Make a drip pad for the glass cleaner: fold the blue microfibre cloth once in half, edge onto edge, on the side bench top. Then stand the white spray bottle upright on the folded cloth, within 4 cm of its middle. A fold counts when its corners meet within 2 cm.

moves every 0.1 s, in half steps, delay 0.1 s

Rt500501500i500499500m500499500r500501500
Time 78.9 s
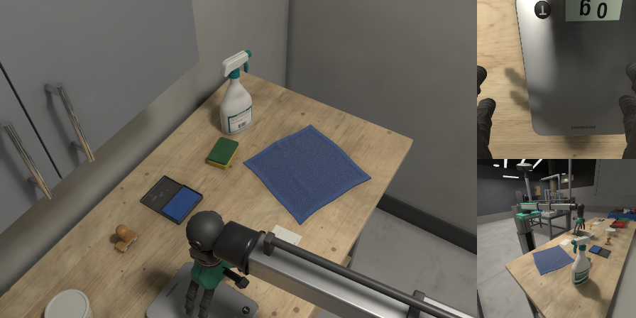C549 R480744364500600500443500418126t518426647i518574647m482574647r482426647e502682352

R505500514500502500500t500503501i500496501m500496501r500504501
R513500538500504500500t500509503i500486504m500486504r500514504
R520500563500508500500t500503500i500498500m500498500r500502500
R527500581500510500500t500508502i500488503m500488503r500512503
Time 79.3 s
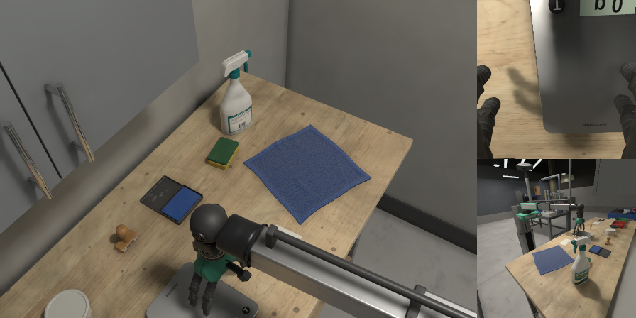C549 R482744372500600500441500420117t518433649i518565649m482565649r482435649e504682359

R531500591500512500500t500499498i500503497m500503497r500497497
R531500591500512500500t500501499i500501498m500501498r500499498
R531500591500512500500t500500498i500503497m500503497r500497497
R531500591500510500500t500504499i500498499m500498499r500502499
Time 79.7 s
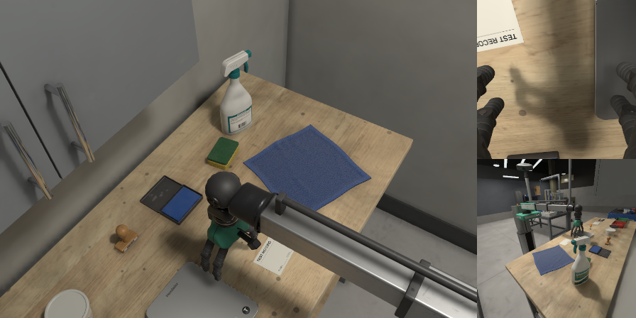C549 R488744390500600500434500425116t518434647i518565647m482565647r482435647e508682373

R529500591500510500500t500505499i500496499m500496499r500504499
R529500591502512500500t500505500i500495500m500495500r500505500
R531500593502512500500i500495500m500495500r500505500
R531500591500512500500t500502500i500495500m500495500r500505500
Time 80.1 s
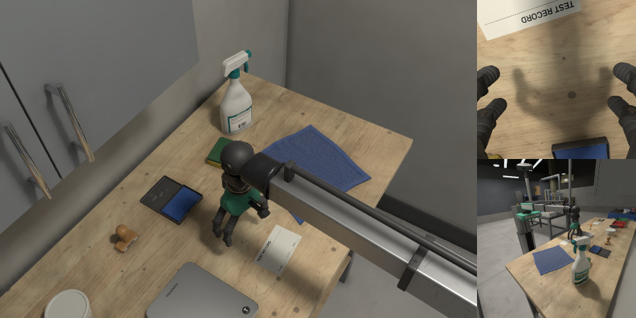C549 R496744413500600500427500431105t518440647i518560647m482560647r482440647e515682397

R527500579500510500500t500502500i500495500m500495500r500505500
R522500563502508500500t500502500i500496500m500496500r500504500
R513500538t500503500
R505500514500502498500t500503500
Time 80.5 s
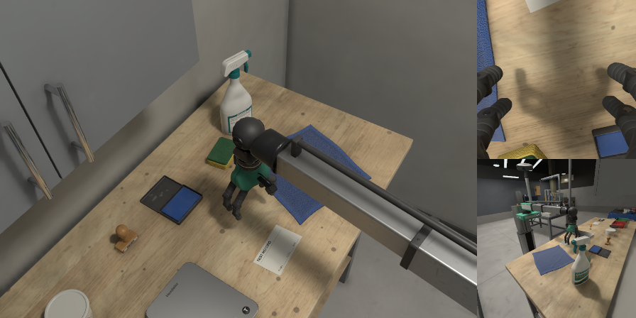C549 R501744426499600500423500436098t518442647i518556647m482556647r482444647e519682408

Rt500501500i500496500m500496500r500504500
R498500498500500500500t500507501i500487501m500487501r500513501
R500500500t500502500i500496500m500496500r500504500
R511500514500502500500t500503500i500501500m500501500r500499500
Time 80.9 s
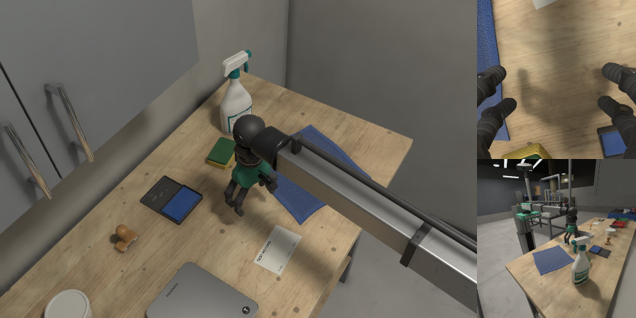C549 R501744427500600500423500436086t518447647i518548647m482548647r482452647e519682410

R529500537500506500500t500498499i500502499m500502499r500498499
R544500560500508500500t500503500
R553500574500510500500i500495500m500495500r500505500
R550500568500510500500t500512500i500484500m500484500r500516500
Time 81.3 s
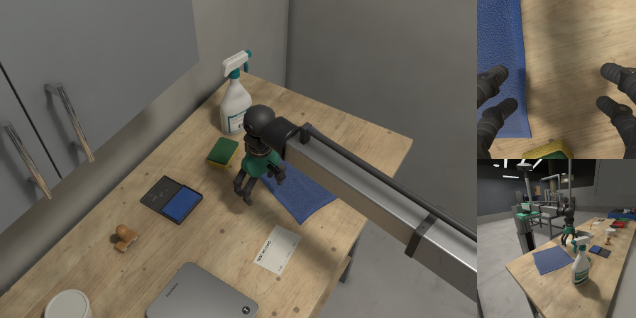C549 R510744439500600500420500441084t518449647i518549646m482549646r482451646e527682421

R538500551500508500500t500504500i500495500m500495500r500505500
R523500529t500512499i500485499m500485499r500515499
R510500512502502500500t500499500i500506500m500506500r500494500
Rt500498500
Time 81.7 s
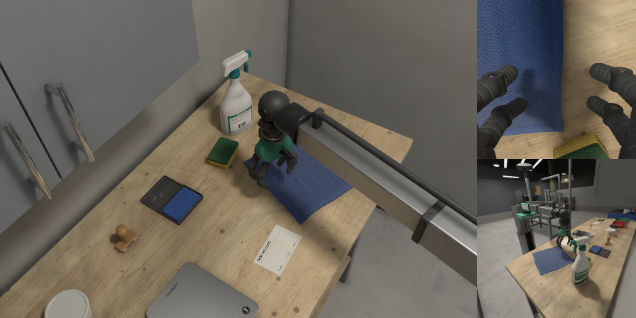C549 R516744447500600500417500444062t518459646i518537646m482537646r482463646e532682428

Rt500499500i500504500m500504500r500496500
Rt500512500i500488500m500488500r500512500
Rt500512500i500488500m500488500r500512500
Rt500512500i500488500m500488500r500512500
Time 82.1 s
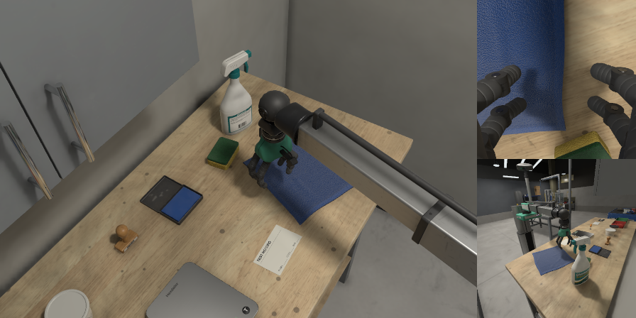C549 R515744447500600500417500444053t518465647i518534647m482534647r482466647e532682427

Rt500512500i500488500m500488500r500512500
Rt500504499i500495499m500495499r500505499
Rt500512496i500483495m500483495r500517495
Rt500502500i500498500m500498500r500502500
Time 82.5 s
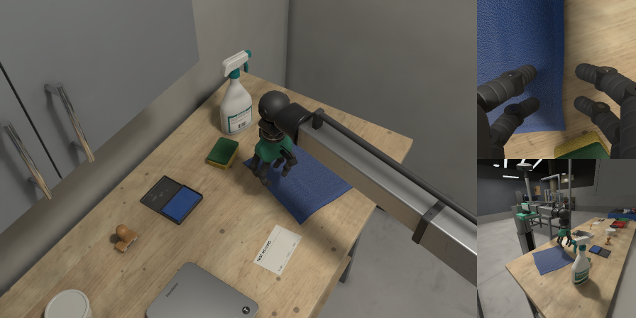C549 R515744446500600500417500444036t518474646i518525646m482525646r482475646e532682427

Rt500510498i500488497m500488497r500513497
Rt500499502i500503502m500503502r500497502
Rt500505499i500492498m500492498r500508498
Rt500497501i500505502m500505502r500494502
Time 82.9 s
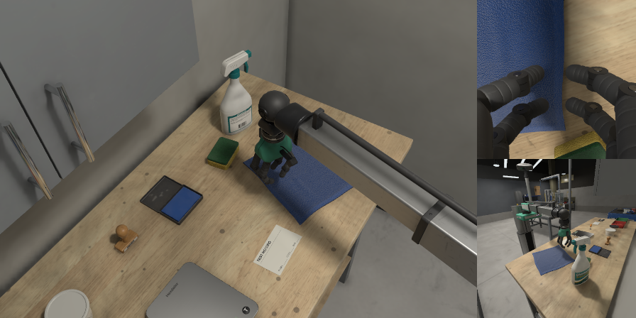C549 R515744446500600500417500444021t518481645i518518645m482518645r482483645e532682427

Rt500498501
hold
hold
R500502500t500499500
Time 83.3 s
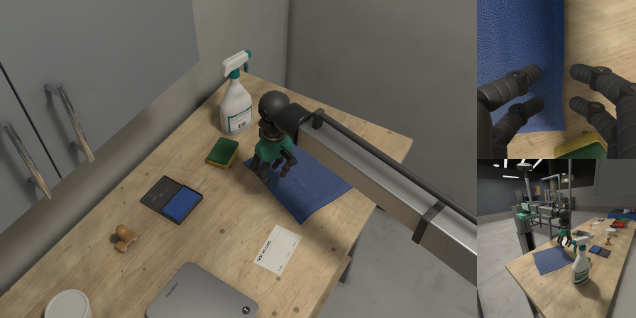C549 R515744446500600500417500444027t518479646i518521646m482521646r482479646e532682427

R500512500e500512502
R500528500e500528502
R500542500e500538502
R500552500e500544502
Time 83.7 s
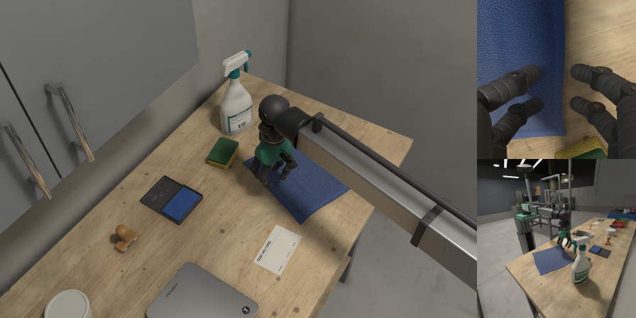C549 R515748446500600500417500444027t518478646i518521646m482521646r482478646e532685427

R500552500e500544502
R500548500e498542502
R500538500e498538502
hold
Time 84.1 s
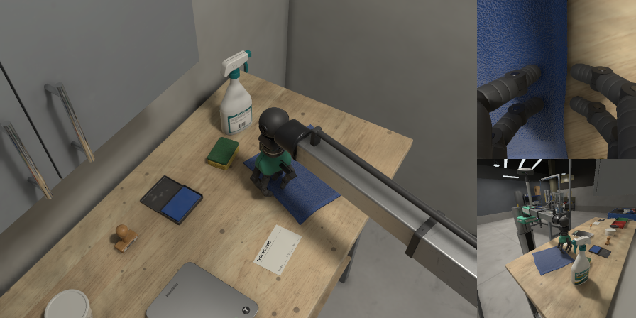C549 R515758447500600500417500444027t518478646i518521646m482521646r482478646e532695427

R496506498498500500500
Rt500499501i500497500m500497500r500501501
Rt500503500i500492498m500491498r500507499
Rt500508498i500486496m500486496r500512497
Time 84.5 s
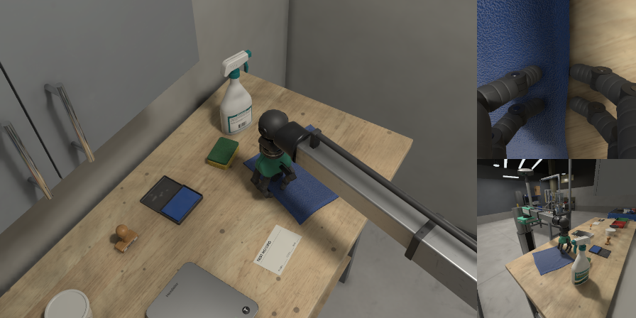C549 R516758446501600501417501444025t518479645i518520646m482520646r482479645e531698427

Rm500487496r500513497
Rt500513496i500483493m500483493r500517494
Rt500515494i500480490m500480490r500520491
Rt500517493i500478488m500478488r500523488
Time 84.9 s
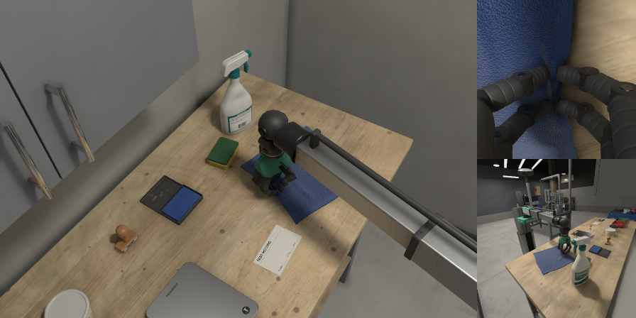C549 R516759446501600500417501444002t518489642i518506642m482507642r482490642e531698427

Rt500516494i500479489m500477488r500524488
Rt500516493i500478488m500477487r500525487
Rt500516493i500477487m500476487
Rt501517492i500476486m500475486r500526486
hold
hold
Ri500475486m500474485
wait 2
R500502502489500514500t500518491
R504498504481500527500r500527485
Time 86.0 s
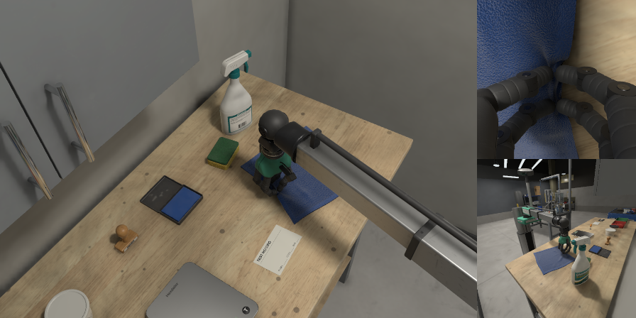C549 R516759446499600499417499444000t518490643i518506643m482507643r482491643e534698429

R508494508479500531500i500475485
R512488510479500529500
R519484515481500525500m500473484
R527484519485500521500i500474484
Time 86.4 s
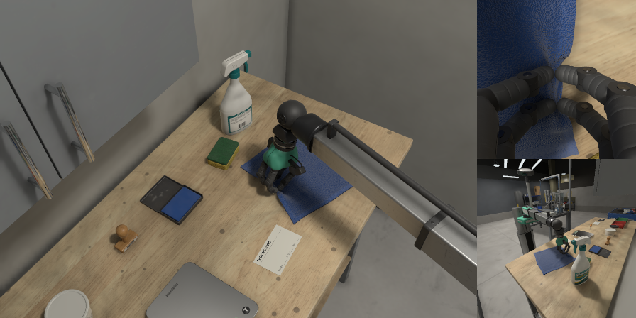C549 R517757448478596484420472446000t518490644i518507643m482508644r482492643e547698439

R537486527489500516500
R545490534492500512500t500518491
R553494538
R557498540498500502500r500527485
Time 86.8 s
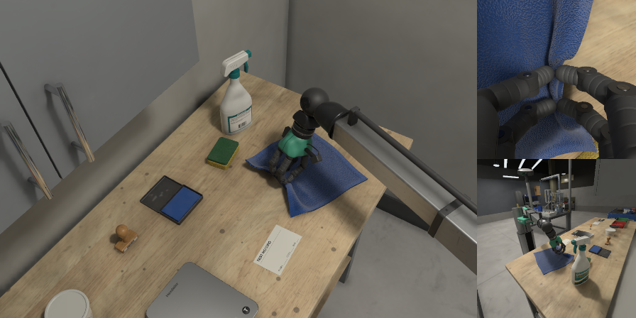C549 R524754453468592477424461449000t518491644i518507643m482507644r482492643e557698446

R560498544498500502500
R562500546i500473484
R560502544502500498500t500518491m500472483r500527484
R558504544504500494500
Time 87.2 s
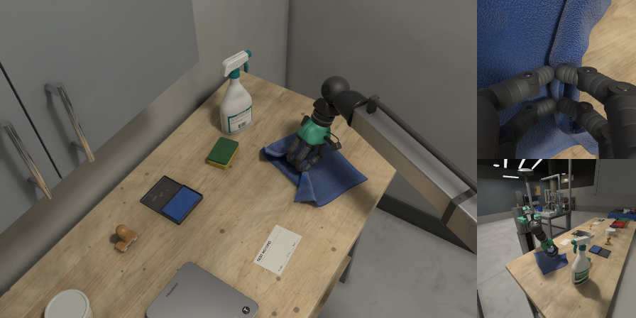C549 R539754464467591476424459449000t518491644i518507644m482508644r482492644e573698457

R559504542t500519490m500471483
R559506542502500496500i500472483
R559506542504500494500
R555504540504500494500m500471482r500528483
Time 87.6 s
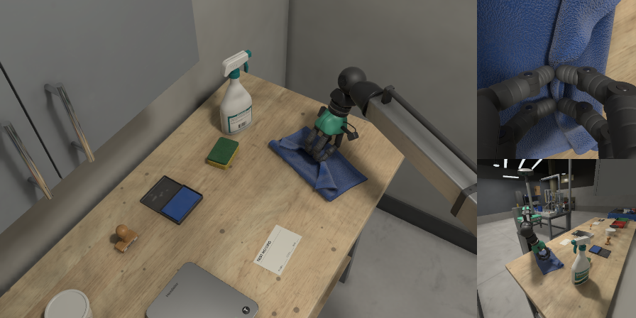C549 R553755473470593478423463448000t518491644i518507644m482508644r482492644e583698465

R543504532504500494500
R525504519504500494500
R512502508
hold
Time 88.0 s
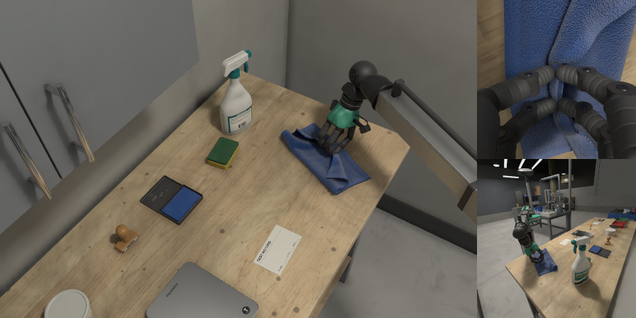C549 R560756479473594481422467447000t518491644i518507644m482507644r482492644e587698468

hold
hold
hold
hold
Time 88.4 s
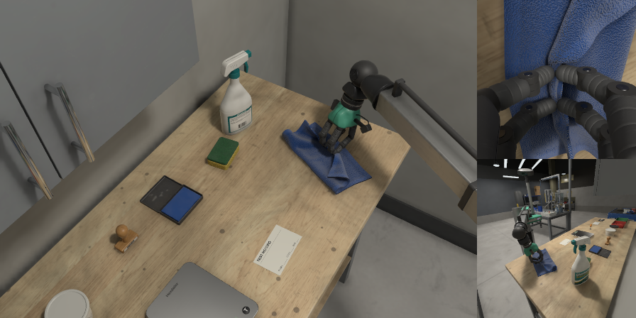C549 R561756479474595481422467447000t518491644i518507644m482507644r482492644e587698468

R500500500
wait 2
Rt500519490i500473484m500472483r500527484
R500500500500500502500t500511495i500483491m500483491r500517491
R500498500498500504500t500496501i500503500m500502500r500498500
R502494502496500506500t500492502i500510502m500509502r500491502
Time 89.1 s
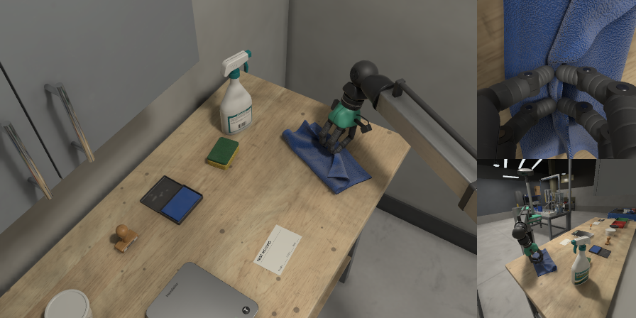C549 R561756479473594481422467447001t518490644i518507644m482508645r482492644e587698468

R504486504489500514500t500482502i500521502m500520502r500480502
R504476504483500523500t500492502i500512503m500512502r500488503
R502468502481500527500t500490501i500512501m500513501r500488501
R498462498479500529500t500497500i500504500m500504500r500496500
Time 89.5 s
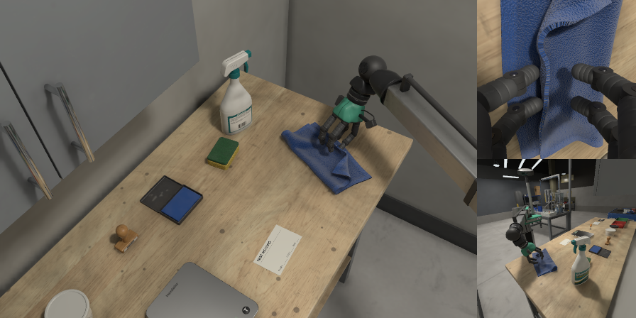C549 R561752480461588472427452451030t518477647i518523647m482523647r482477647e593698473

R488456492479500529500t500489500i500511500m500511500r500489500
R482456487479500527500t500489500i500512500m500511500r500489500
R488472490487500518500i500510500
R496490496
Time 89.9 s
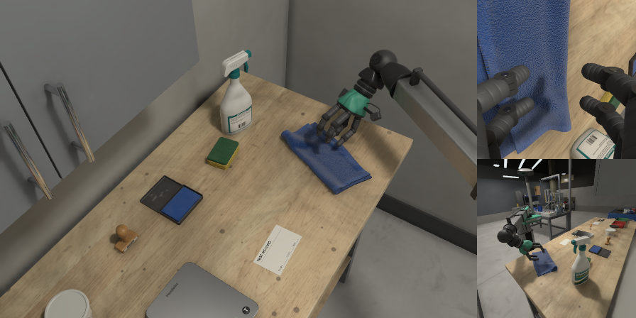C549 R558742478444573460439431460052t518466647i518534647m482534647r482466647e601698478

hold
hold
hold
R500490500e498490502
R500474500e498474500
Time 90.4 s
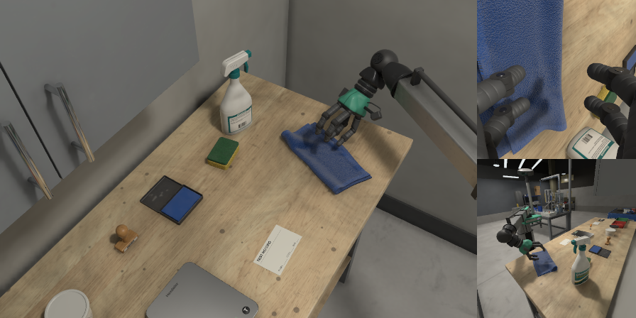C549 R558741477443572460440430460058t518463647i518537647m482537647r482464647e601697478

R500462500e500462502
R500462500e500462500
R500472500e500472500
hold
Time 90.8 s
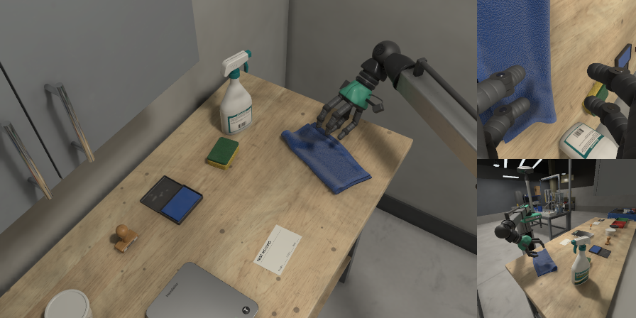C549 R558734477443572460440430460058t518463647i518537647m482537647r482464647e601691478

hold
hold
hold
R496512510504500492500t500502500i500498500m500498500r500502500
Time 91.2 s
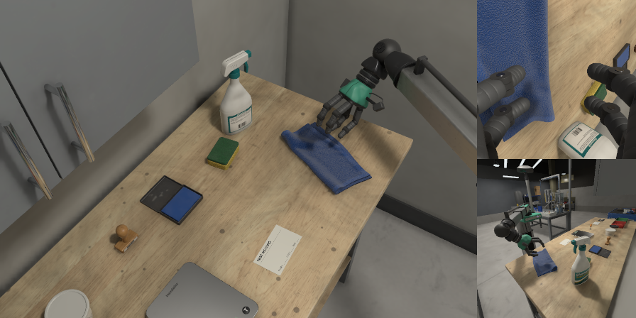C549 R558733477443572460440430460058t518463647i518537647m482537647r482464647e601689478

R493526520509500482500t500504499i500494499m500494499r500506499
R489536526515500475500t500513497i500482496m500482496r500518496
R489540530519500471500t500505500i500495500m500495500r500505500
R487540532519500469500i500499501m500499501r500501501
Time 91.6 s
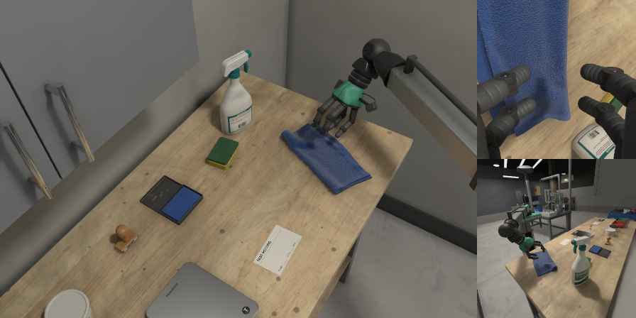C549 R557740482455582466431444455039t518471645i518527645m482526645r482474645e595689479

R487538532521500469500t500505500i500494500m500493500r500506500
R487532532521498471500t500503501i500498501m500498501r500501501
R485524529521498471500t500505499i500493499m500493499r500507499
R487520534523498471500t500512497i500483495m500483495r500517495
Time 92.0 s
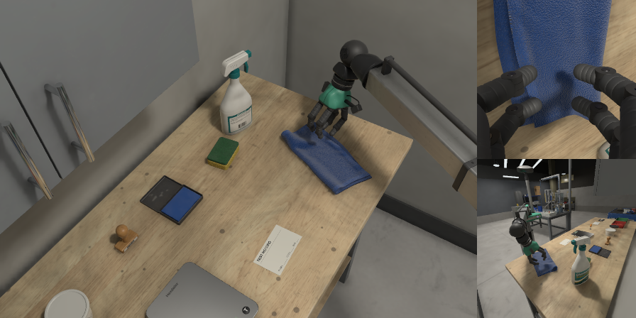C549 R554747489476595480421468447034t518475647i518524646m482523646r482476646e581689479

R487516530523496473500t500501500i500499500m500498500r500501500
R489508526521496477500t500505499i500495499m500494499r500505499
R491504520517498483500t500496502i500507503m500508503r500492503
R493502514510500488500
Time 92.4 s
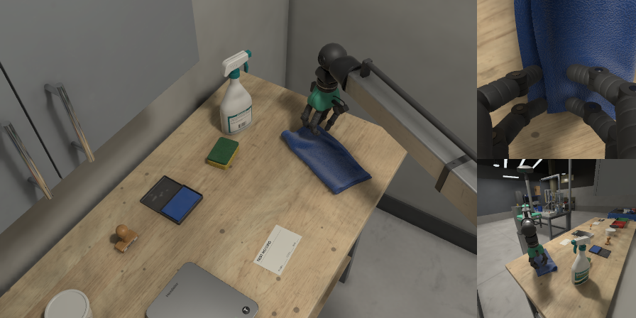C549 R552751497496600497419495442021t518481645i518517645m482516645r482483645e566689477

R498500508508500492500
R498500504
hold
hold
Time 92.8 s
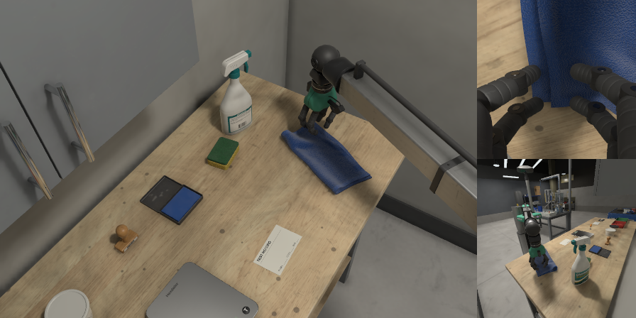C549 R552751498500600500418500442028t518478647i518521646m482521647r482478646e564689476

R500500500
hold
R500510500e498510502
R500524500e498524500
R500534500e498534500
R500530500e498530502
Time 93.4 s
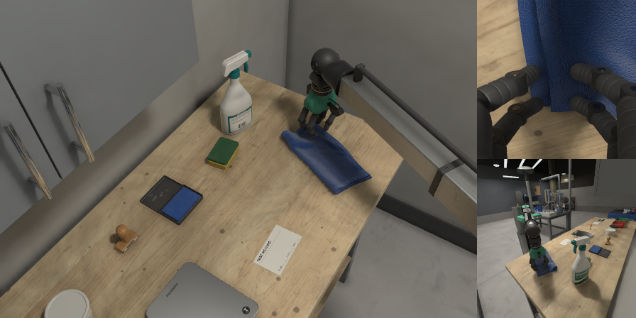C549 R552755498500600500418500442028t518478647i518521646m482521647r482478646e564694476

R500516500e498516502
hold
hold
Rm500501500
Ri500501500
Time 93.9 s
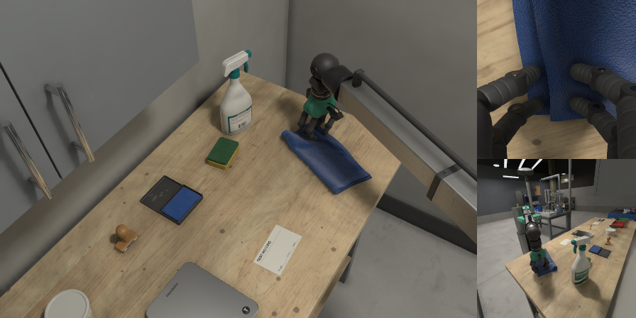C549 R552757498499600500418500442027t518478647i518521646m482521646r482478647e564696476

Rt500503500i500499500m500498500r500502500
Rt500507498i500491497m500490497r500510497
Rt500516494i500477491m500477491r500523491
Rt500523489i500467484m500468484r500532484
Rt500519491i500474487m500474487r500526487
Rt500515493i500480490m500478489r500522489
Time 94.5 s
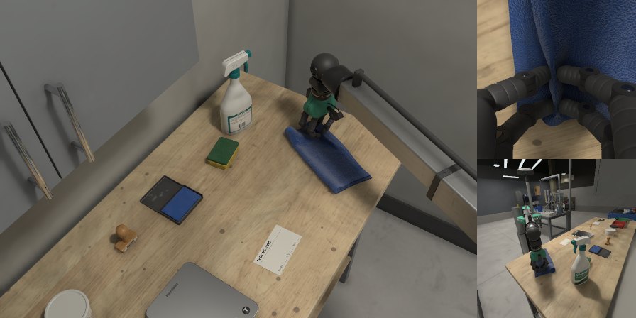C549 R552757498500600500418500442001t518490643i518507642m482508642r482491642e564696476

Rt500516493i500479489m500477488r500523488
Rt500517492i500477488m500475487r500524487
Ri500476487m500475486r500525486
Rt500518491m500474486r500526486
Ri500475486
Rm500474485
Rr500527485
Rt500519490
Rm500473484
hold
R502500500496500512500
R504496500493500528500
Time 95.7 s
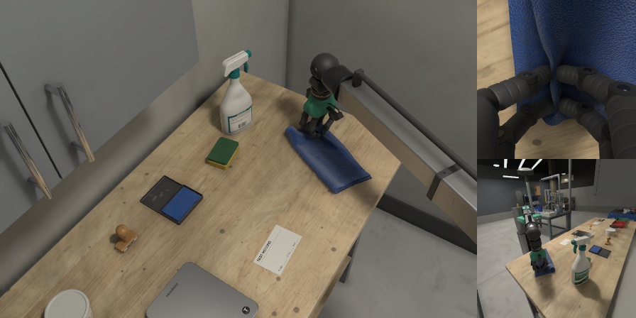C549 R552757498496600499419496442001t518490644i518507643m482508643r482491643e566696476

R508492504493500532500i500474485
R510488504493500530500
R518490509495500522500
R528494513498500512500
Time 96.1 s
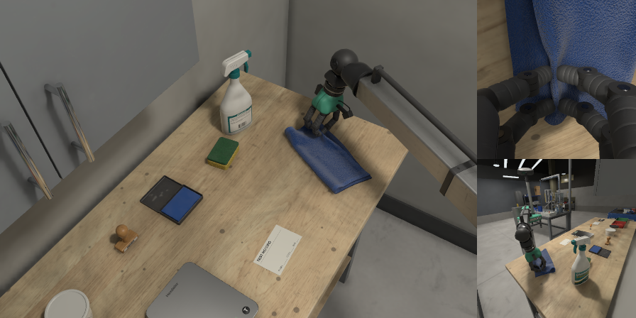C549 R553755499476597494421477443001t518490644i518507643m482508644r482491643e576696479

R525498515
R524500513
R514500507
R504500502
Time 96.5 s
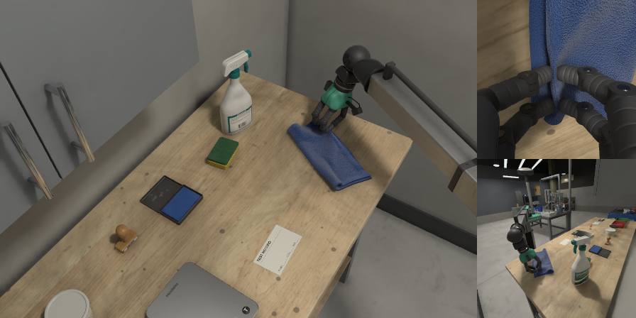C549 R558755501473596494422474443001t518490644i518507643m482508644r482492643e585696482

hold
hold
R508498502500498502500
R514496505498498506500m500473484
R512496502498500508500t500514494i500481491m500480490r500520491
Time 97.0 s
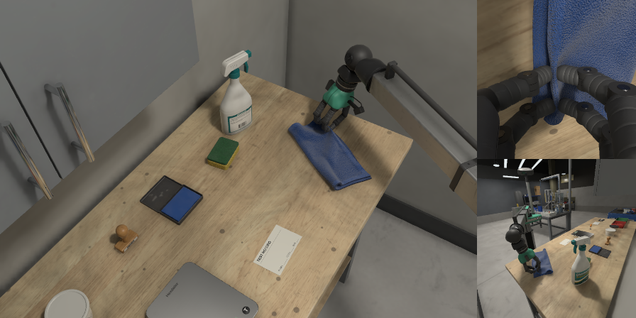C549 R560754502471595493423472443001t518490644i518507643m482508644r482492643e587696483

R506496500498500508500t500501500i500498499m500497499r500503499
R502496500498500508500t500490502i500512503m500511502r500489503
R502494502498500508500t500491502m500510503r500490503
R504486502495500516500t500483501i500520502m500520502r500480502
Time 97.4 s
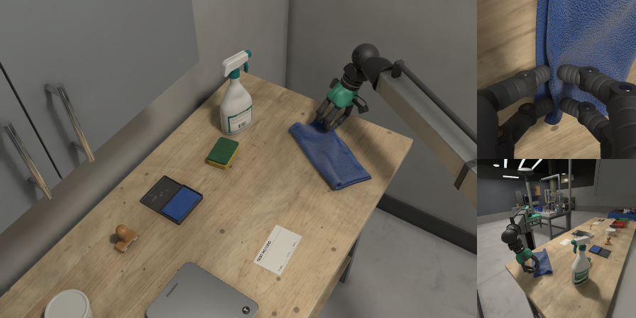C549 R560753502465593491425467443015t518483646i518515646m482515646r482485646e591696484

R506476502493500528500t500495501i500507501m500507501r500493501
R504466500493500534500t500491500i500511500m500510500r500490500
R498462498493500534500t500497500i500504500m500504500r500496500
R486456495491500534500t500488500i500512500m500512500r500488500
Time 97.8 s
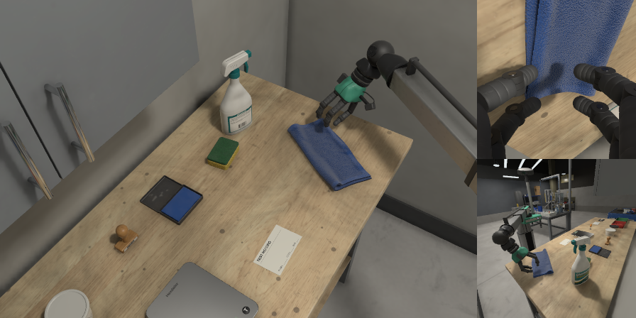C549 R560746502445582487435447445039t518473647i518527646m482527647r482473647e602696486

R478456495491500534500i500510500m500510500r500490500
R484472497495500522500
hold
R498498500
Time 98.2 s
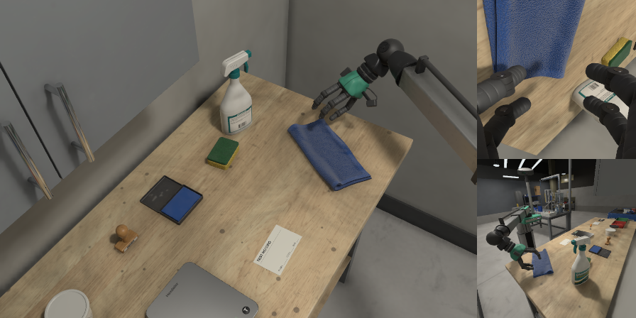C549 R557740501432572483444435448057t518464647i518536646m482536647r482464647e606696488

hold
R498500498500504498500t500497500i500503500m500503500r500497500
R488502492496514496500
R477504483490526496500t500496500i500504500m500504500r500496500
R469504479488532496500t500496500i500504500m500504500r500496500
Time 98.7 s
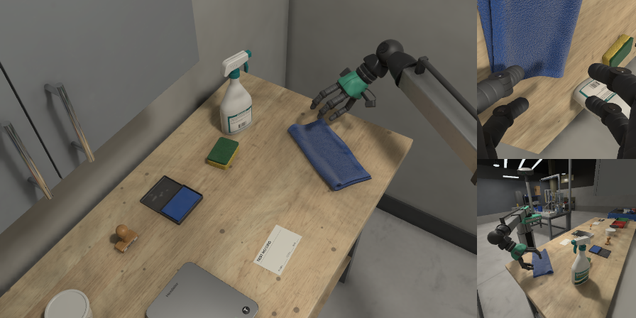C549 R556740500433572486441436451061t518462647i518538646m482538647r482462647e605696485

R469504479488534496500t500496500i500504500m500504500r500496500
R469502479488534496500t500495500i500505500m500505500r500495500
R469502481488536498500
R471502481488536500500t500495500i500505500m500505500r500494500
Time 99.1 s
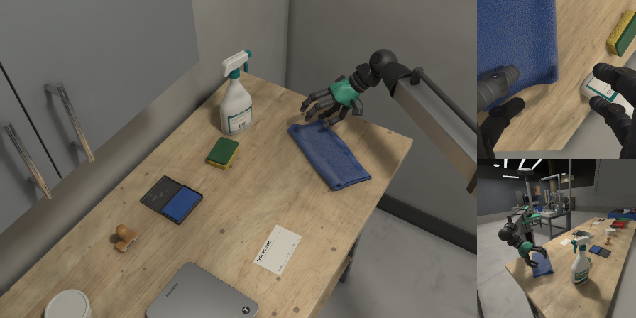C549 R548741496433574498428434478072t518456647i518544646m482544647r482457647e597696472

R471502481488534500500i500504500m500504500r500496500
R469500483488534502500t500495500i500506500m500506500r500494500
R471496483488536502500i500504500m500504500r500496500
R473496483488536504500t500494500i500506500m500506500r500494500
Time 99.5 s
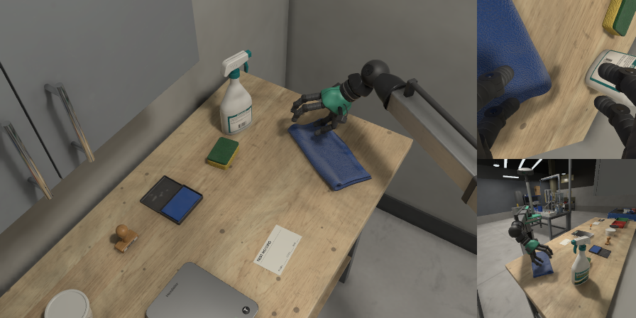C549 R542741493433574508426433501080t518452647i518548647m482548647r482452647e593696465

R473496483490534506500t500497500i500503500m500503500r500497500
R473496485490534508500t500494500i500506500m500506500r500494500
R473494485490534508500t500498500i500503500m500503500r500497500
R474492487490534510500t500494500i500506500m500506500r500494500
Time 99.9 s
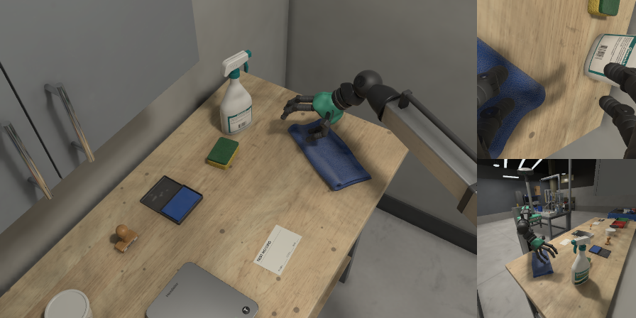C549 R535740489434572521434431529093t518445647i518554647m482554647r482445647e585696452

R474490487490534512500t500498500i500503500m500503500r500498500
R474490487490534512500t500494500i500506500m500506500r500494500
R474488489489532514500t500498500i500503500m500503500r500497500
R476486491489532516500t500494500i500507500m500507500r500493500
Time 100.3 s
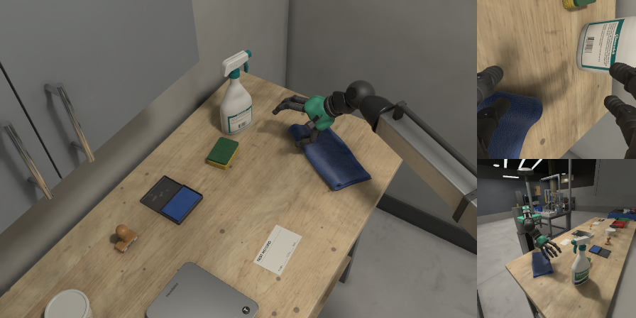C549 R529738486435569532450429550104t518440647i518560647m482560647r482440647e580696444

R476486489489532516500t500497500i500503500m500503500r500497500
R476486489489532516500t500493500i500506500m500506500r500494500
R478484493491530518500t500497500i500503500m500503500r500497500
R478482493491530520500t500494500i500506500m500506500r500494500
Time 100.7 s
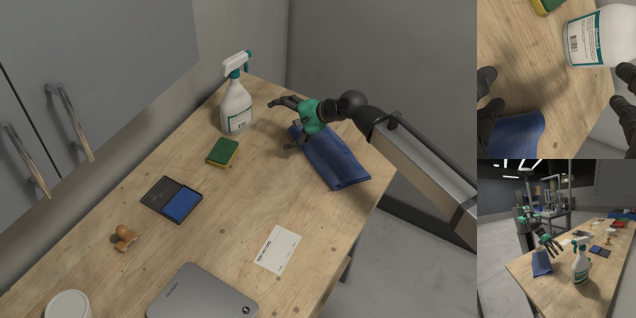C549 R524735485436564543474429566116t518434647i518566647m482566647r482434647e575696436

R480482493491530522500t500498500i500503500m500503500r500497500
R480480495491528522500t500494500i500506500m500506500r500494500
R480480495491526524500t501497500i500503500m500503500r500497500
R480478495491526526500t501496500i500503500m500503500r500497500
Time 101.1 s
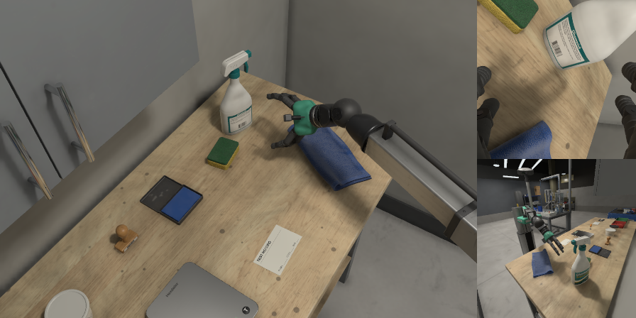C549 R519730484437556553501432573126t518428647i518572647m482572647r482428647e571696429

R482476497491526526500
R484476499491524528500t500499500i500501500
R484476499491522528500
R484474499491522528500
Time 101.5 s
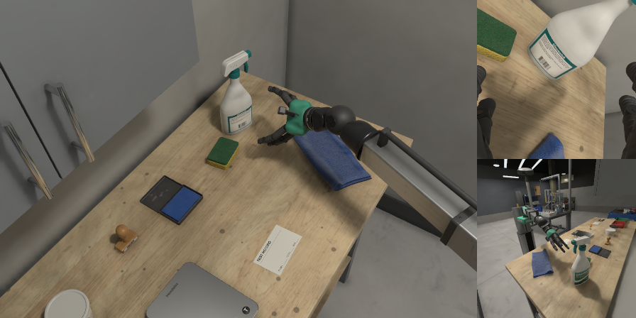C549 R516726483437549560525439575126t519426647i518574647m482574647r482426647e568696426

R484472499491522530500
R484472501491520530500
R486472503493518530500
R486470503493516532500
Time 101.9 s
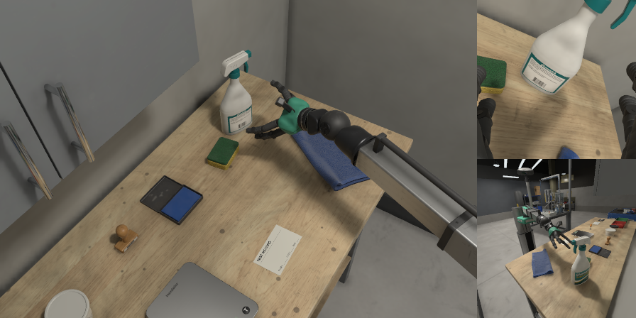C549 R512719484438538568552455572126t519426647i518574647m482574647r482426647e564696421

R488470504491516534500
R488470506491514534500
R488468506493512534500
R490468508493512534500
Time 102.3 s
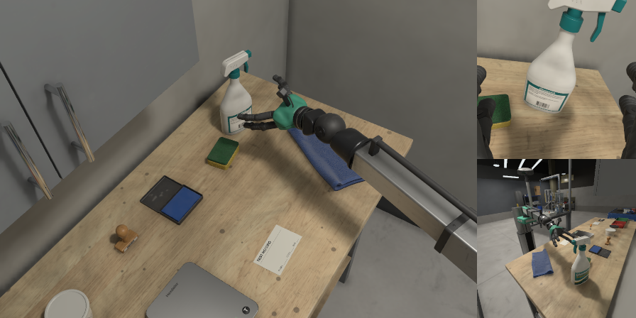C549 R509713485438528573568473568126t519426647i518574647m482574647r482426647e562696420

R490468508493510534500
R492472508493508530500
R496478506495504522500
R498488502498502512500
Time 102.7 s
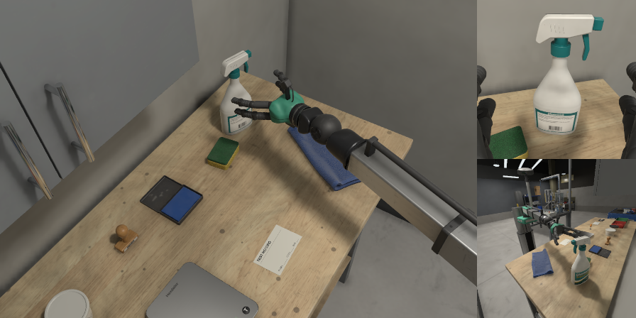C549 R507705487438516577577497563126t519426647i518574647m482574647r482426647e560696420

hold
hold
hold
R500502500
R500512500e500512500
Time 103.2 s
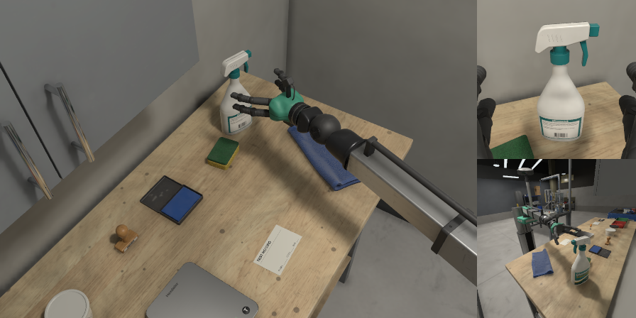C549 R507704487438514577578500563126t519426647i518574647m482574647r482426647e560696419

R500524500e500526500
R500538502e500536500
R500548500e500542502
R500556500e500544500
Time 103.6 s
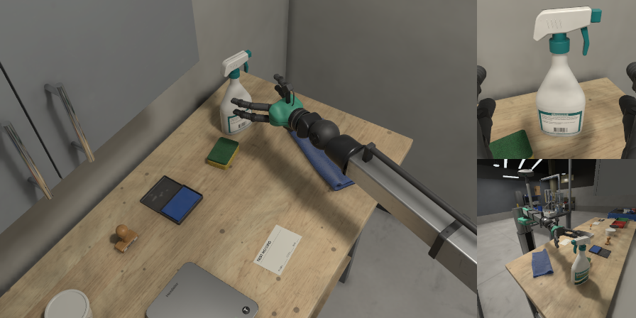C549 R507711487438514577578500563126t519426647i518574647m482574647r482426647e560701420

R500554500e500542500
R500550500e500542500
R500546500e500542500
R500548500e500542500
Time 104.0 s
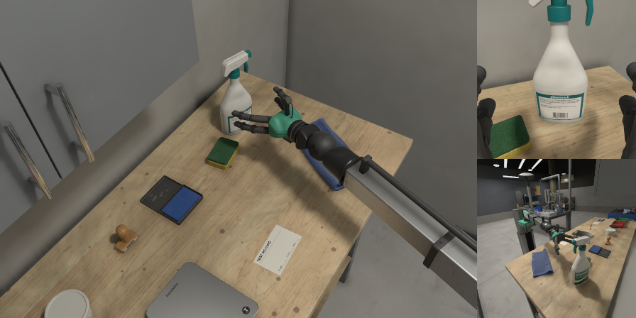C549 R507722487438516577578500563126t519426647i518574647m482574647r482426647e560711420

R500550500e500542500
R500546500e500542500
R500548500e500542500
R500548500e500542500
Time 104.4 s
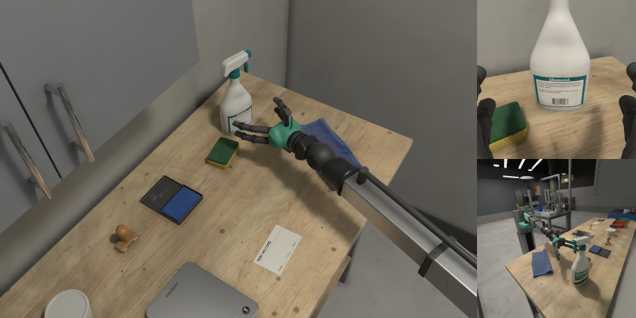C549 R507733487438516577578500563126t519426647i518574647m482574647r482426647e560723420

R500548500e500542500
R500544500e500542500
R500538500e500542500
R500526500e502532500
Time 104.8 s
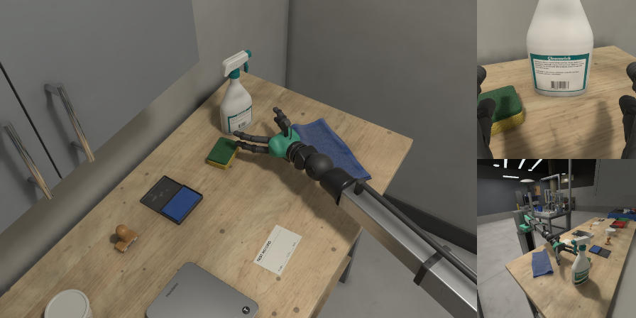C549 R507741487438515577578500563126t519426647i518574647m482574647r482426647e560731420

hold
hold
hold
hold
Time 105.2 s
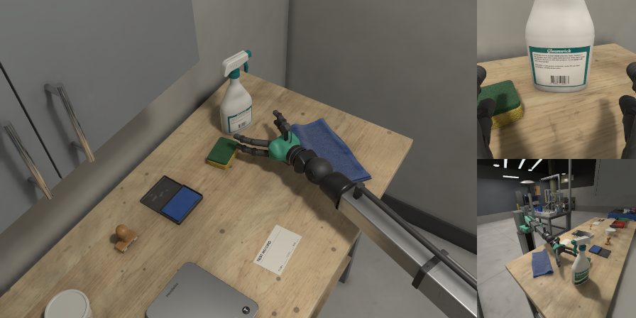C549 R507743487438514577578500563126t519426647i518574647m482574647r482426647e560735419

R489500518500502500500
R479502533
R468502545500502500500
R464500551500504500500
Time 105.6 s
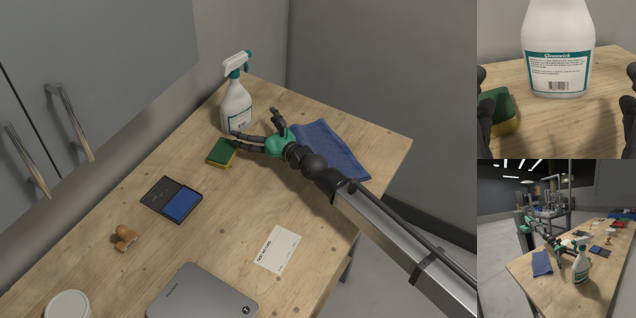C549 R503743493439514578579500562126t519426647i518574647m482574647r482426647e555735425

R462500553
R462500551
R462500551
R462500549t500502500i500499500m500499500r500501500
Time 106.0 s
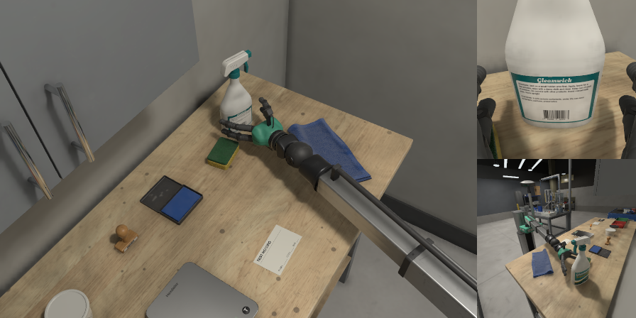C549 R494744505440514579579500561126t519426647i518574647m482574647r482426647e546735437

R468500541t500505501i500492502m500493502r500507502
R475500531t500503500i500497500m500497500r500503500
R481500523t500504501i500493502m500494502r500506502
R487500518t500513503i500480504m500480504r500520504
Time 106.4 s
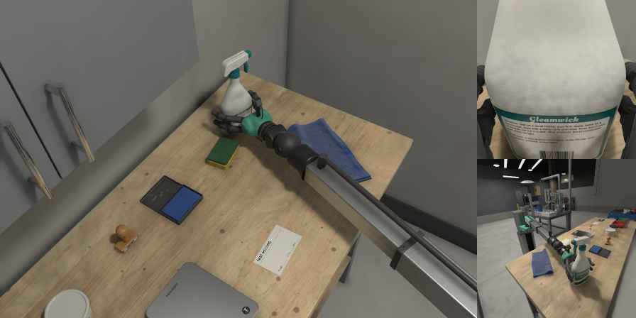C549 R488744513440514579579500561123t519430647i518569648m482569648r482431648e540735444

Rt500501500i500498500m500499500r500501500
R498500502t500508502i500487502m500487502r500513502
Rt500509501i500485501m500485501r500516501
R500500500t500521502i500469501m500469501r500531501
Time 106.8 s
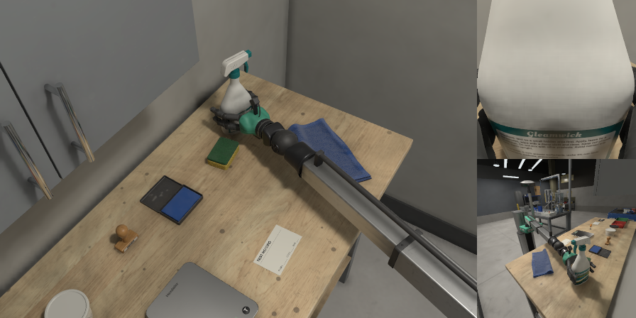C549 R487744514440514579579500561104t519438649i518557650m482559650r482441650e539735445

Rt500522500i500467498m500466499r500535499
hold
Ri500473499
Ri500475500m500473500r500529500
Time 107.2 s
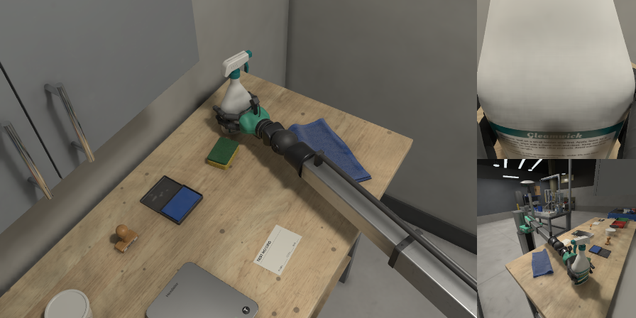C549 R488744514440515579579500561087t519445649i518548649m482550650r482449649e539735445

Ri500476500r500528500
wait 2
R500494500
R500482500e500484498
R500464500e500468498
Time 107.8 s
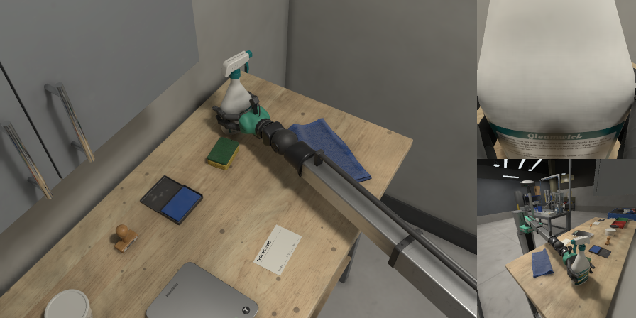C549 R487743514440515578579500561088t519444649i518548649m482550650r482449649e539733445

R502450498e500460500
R502454498e500462498
R502470498e500476500
Re500492500
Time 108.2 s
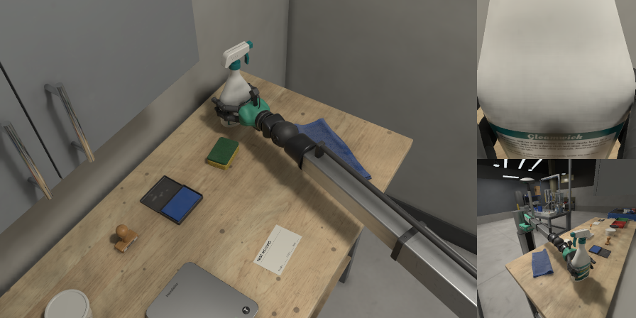C549 R487734514440514579579500561088t519444649i518548649m482550650r482449649e540725445

hold
hold
hold
R506498496
R512500494500498498500
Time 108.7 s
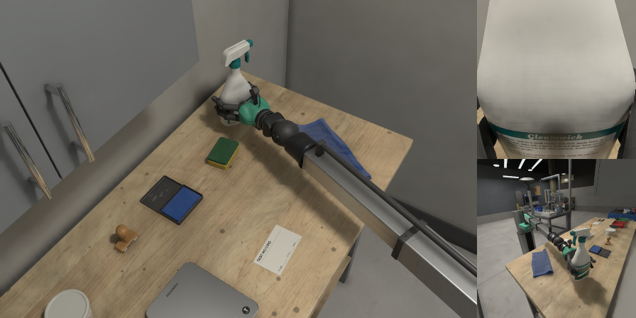C549 R488734514440514579579500561088t519444649i518548649m482550650r482449649e540725445

R520498489498496498500
R526500487498496500500e530504491
R535498481500496500500e538508489
R543500478500494500500e549508486
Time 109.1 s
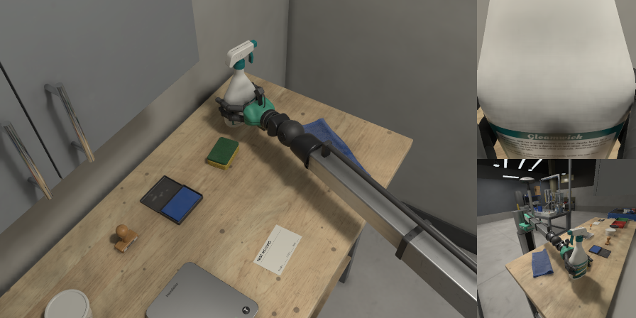C549 R491734512438514577578500562088t519444649i518548649m482550650r482449649e544725444

R551498474498492500500e559506484
R559500472498490498500e569504482
R571500467500488498500e581504481
R582498459500486500500e593506475
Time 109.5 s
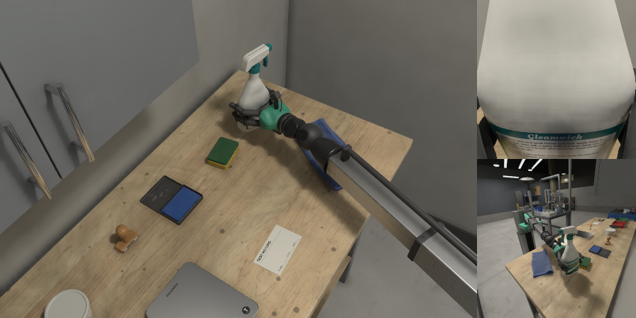C549 R502734507434514574574500567088t519444649i518548649m482550650r482449649e557725440

R586500457498486500500e597506473
R588500457498486498500e597504473
R588500457500486498500e597504473
R588498457500486500500e597506475
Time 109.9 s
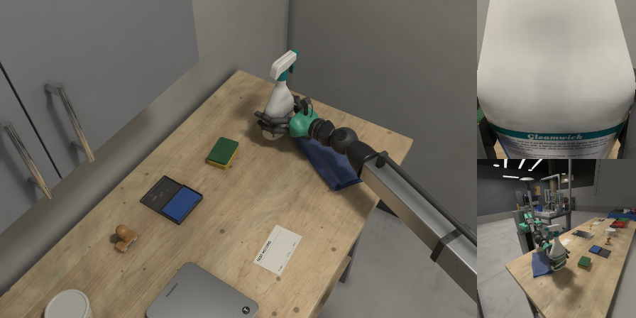C549 R523734496426514565566500575088t519444649i518548649m482550650r482449649e584725433

R588500457498486500500e597506475
R586500457498486498500e593504475
R577500461498488498500e583504479
R567500468498490500500e571506483
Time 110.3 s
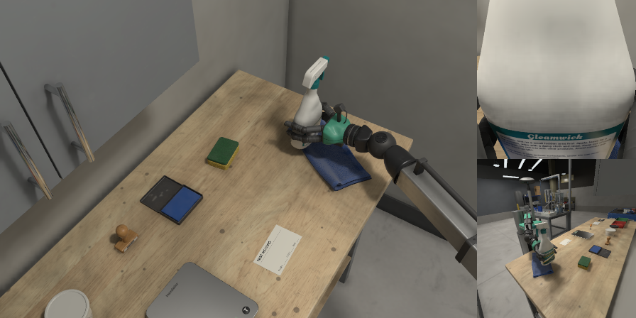C549 R540734487420514558559500581088t519444649i518548649m482550650r482449649e600725429

R553502474500492498500e557506486
R543502480500494498500e544506490
R531500485498494498500e532506493
R522500491e522504497
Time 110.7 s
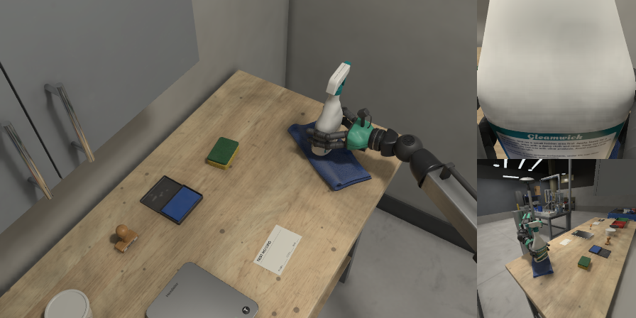C549 R552734481416514553553500585088t519444649i518548649m482550650r482449649e613725425

R510500494e510506496
R502500496500500500500e502508498
Re500506500
hold
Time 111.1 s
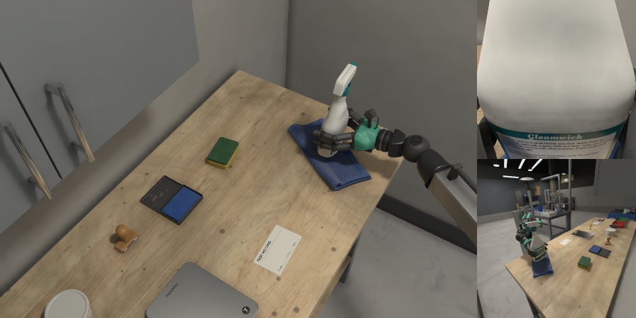C549 R555734480415514551552500586088t519444649i518548649m482550650r482449649e616725425

hold
hold
R500502498
hold
R500502498500500498500
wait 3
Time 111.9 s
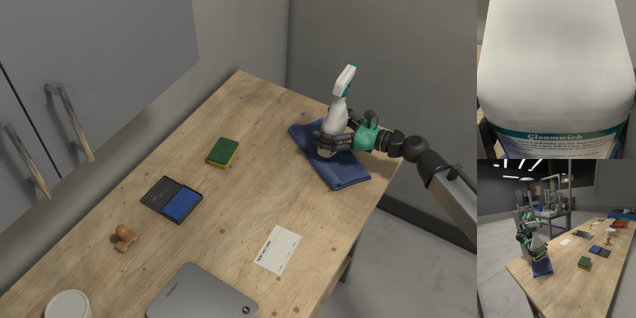C549 R555734480415514551552500585088t519444649i518548649m482550650r482449649e616725425

R502510498e502514500
R502526498e502528500
R500538500e500538502
R500538500e500540502
R502528498e500530500
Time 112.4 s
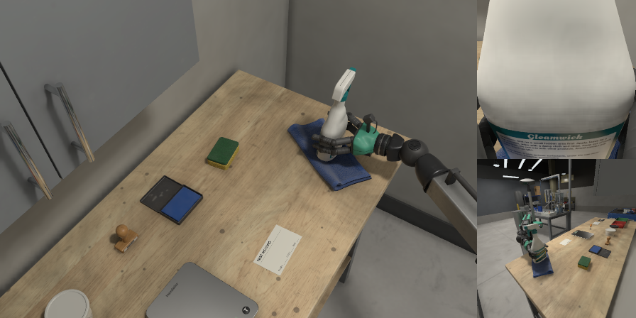C549 R555739480415514551552500586088t519444649i518548649m482550650r482449649e616730425

Re500514500
hold
R500502500
hold
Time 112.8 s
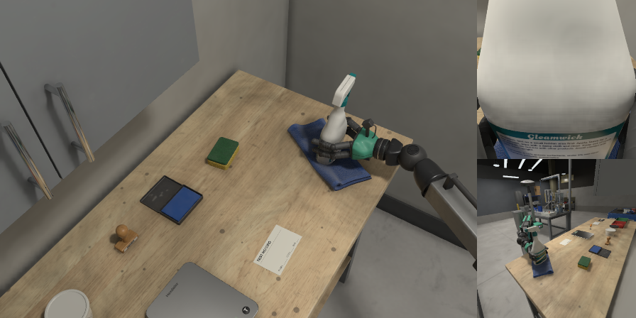C549 R555742480415514551552500585088t519444649i518548649m482550650r482449649e616733425

hold
R500504500t500512502i500484501m500483501r500518501
Rt500503501i500496501m500496501r500504501
Rt500499500i500501501m500500501r500499501
Rt500499500i500501501m500501501r500499501
Rt500498500i500501501m500501501r500499501
Rt500495500i500504501m500503501r500496501
Rt500490499i500513499m500514499r500486499
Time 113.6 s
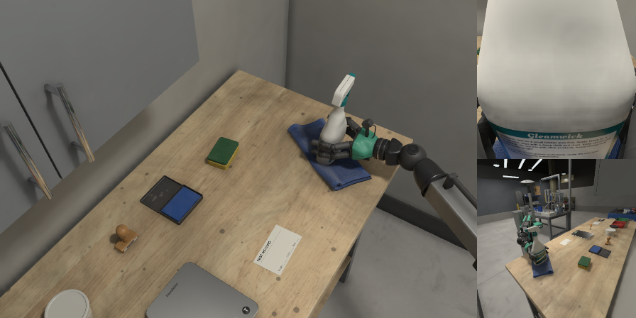C549 R555742480415515551552500585099t519439648i518554650m482557650r482443650e616733425

Rt499490498i500516497m500518497r500483497
Rt499494498m500515496r500485496
Rt500499499i500505498m500504498r500497498
R504500498t500498500i500504499m500500499r500500499
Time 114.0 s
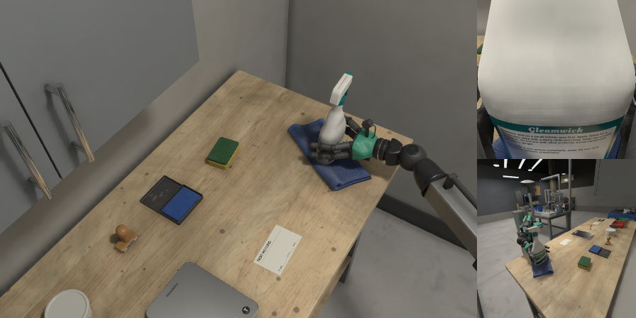C549 R555742480415515551552500585124t518429647i518569647m482574647r482426647e616733425

R516500491m500498499r500502499
R533500479t500497500i500504499m500501499r500499499
R551500468i500502500
R563500462
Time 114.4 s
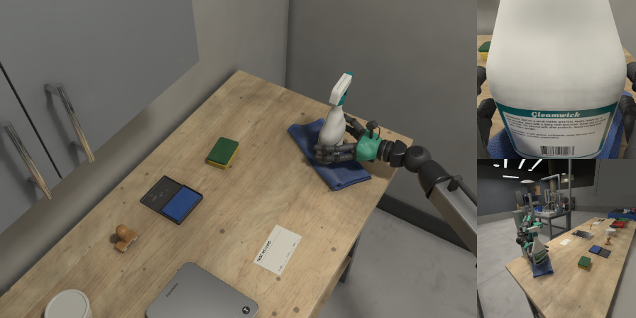C549 R559742477415515551552500585126t518427647i518572647m482572647r482428647e619733422

R569500460r500499500
R565500460
R555500468
R537502477
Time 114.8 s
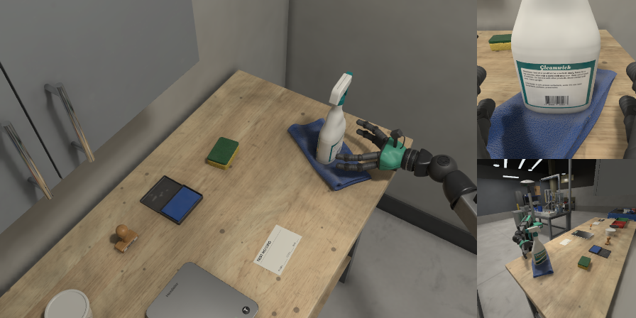C549 R575742468415514551552500585126t518426647i518574647m482574646r482426646e635733411

R518502489
hold
hold
hold
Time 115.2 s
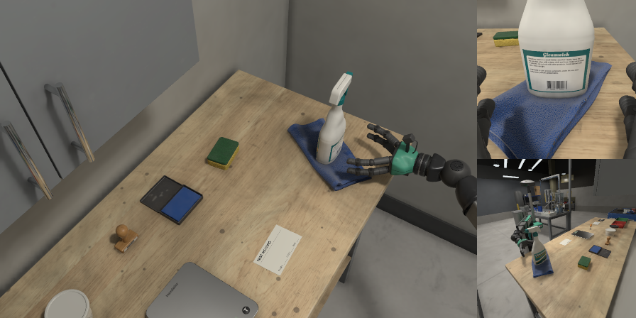C549 R579742465415515551552500585126t518426647i518574647m482574646r482426646e637733410

R500500500
hold
R500500500500500502500
R500500502
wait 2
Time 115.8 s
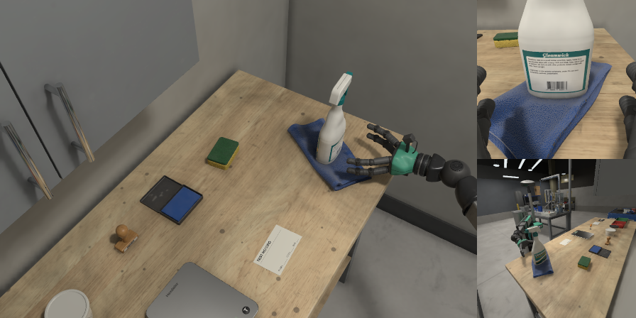C549 R579742466415514551552500585126t518426647i518574647m482574646r482426646e637734410

hold
hold
hold
hold
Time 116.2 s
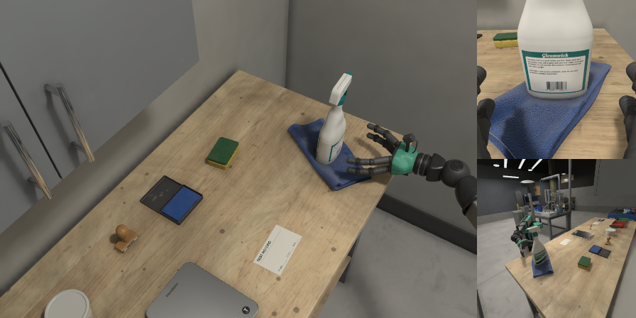C549 R579742466415514551552500585126t518426647i518574647m482574646r482426646e637734410

hold
hold
hold
hold
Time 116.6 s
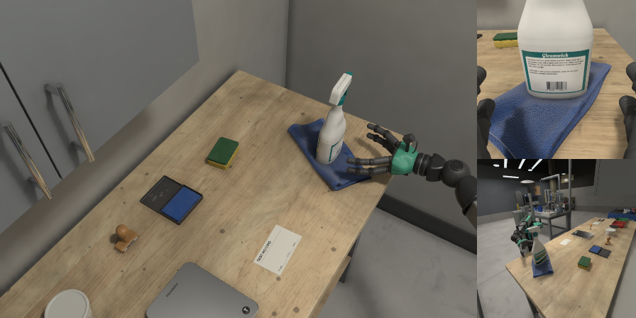C549 R579742466415514551552500585126t518426647i518574647m482574646r482426646e637734410

done
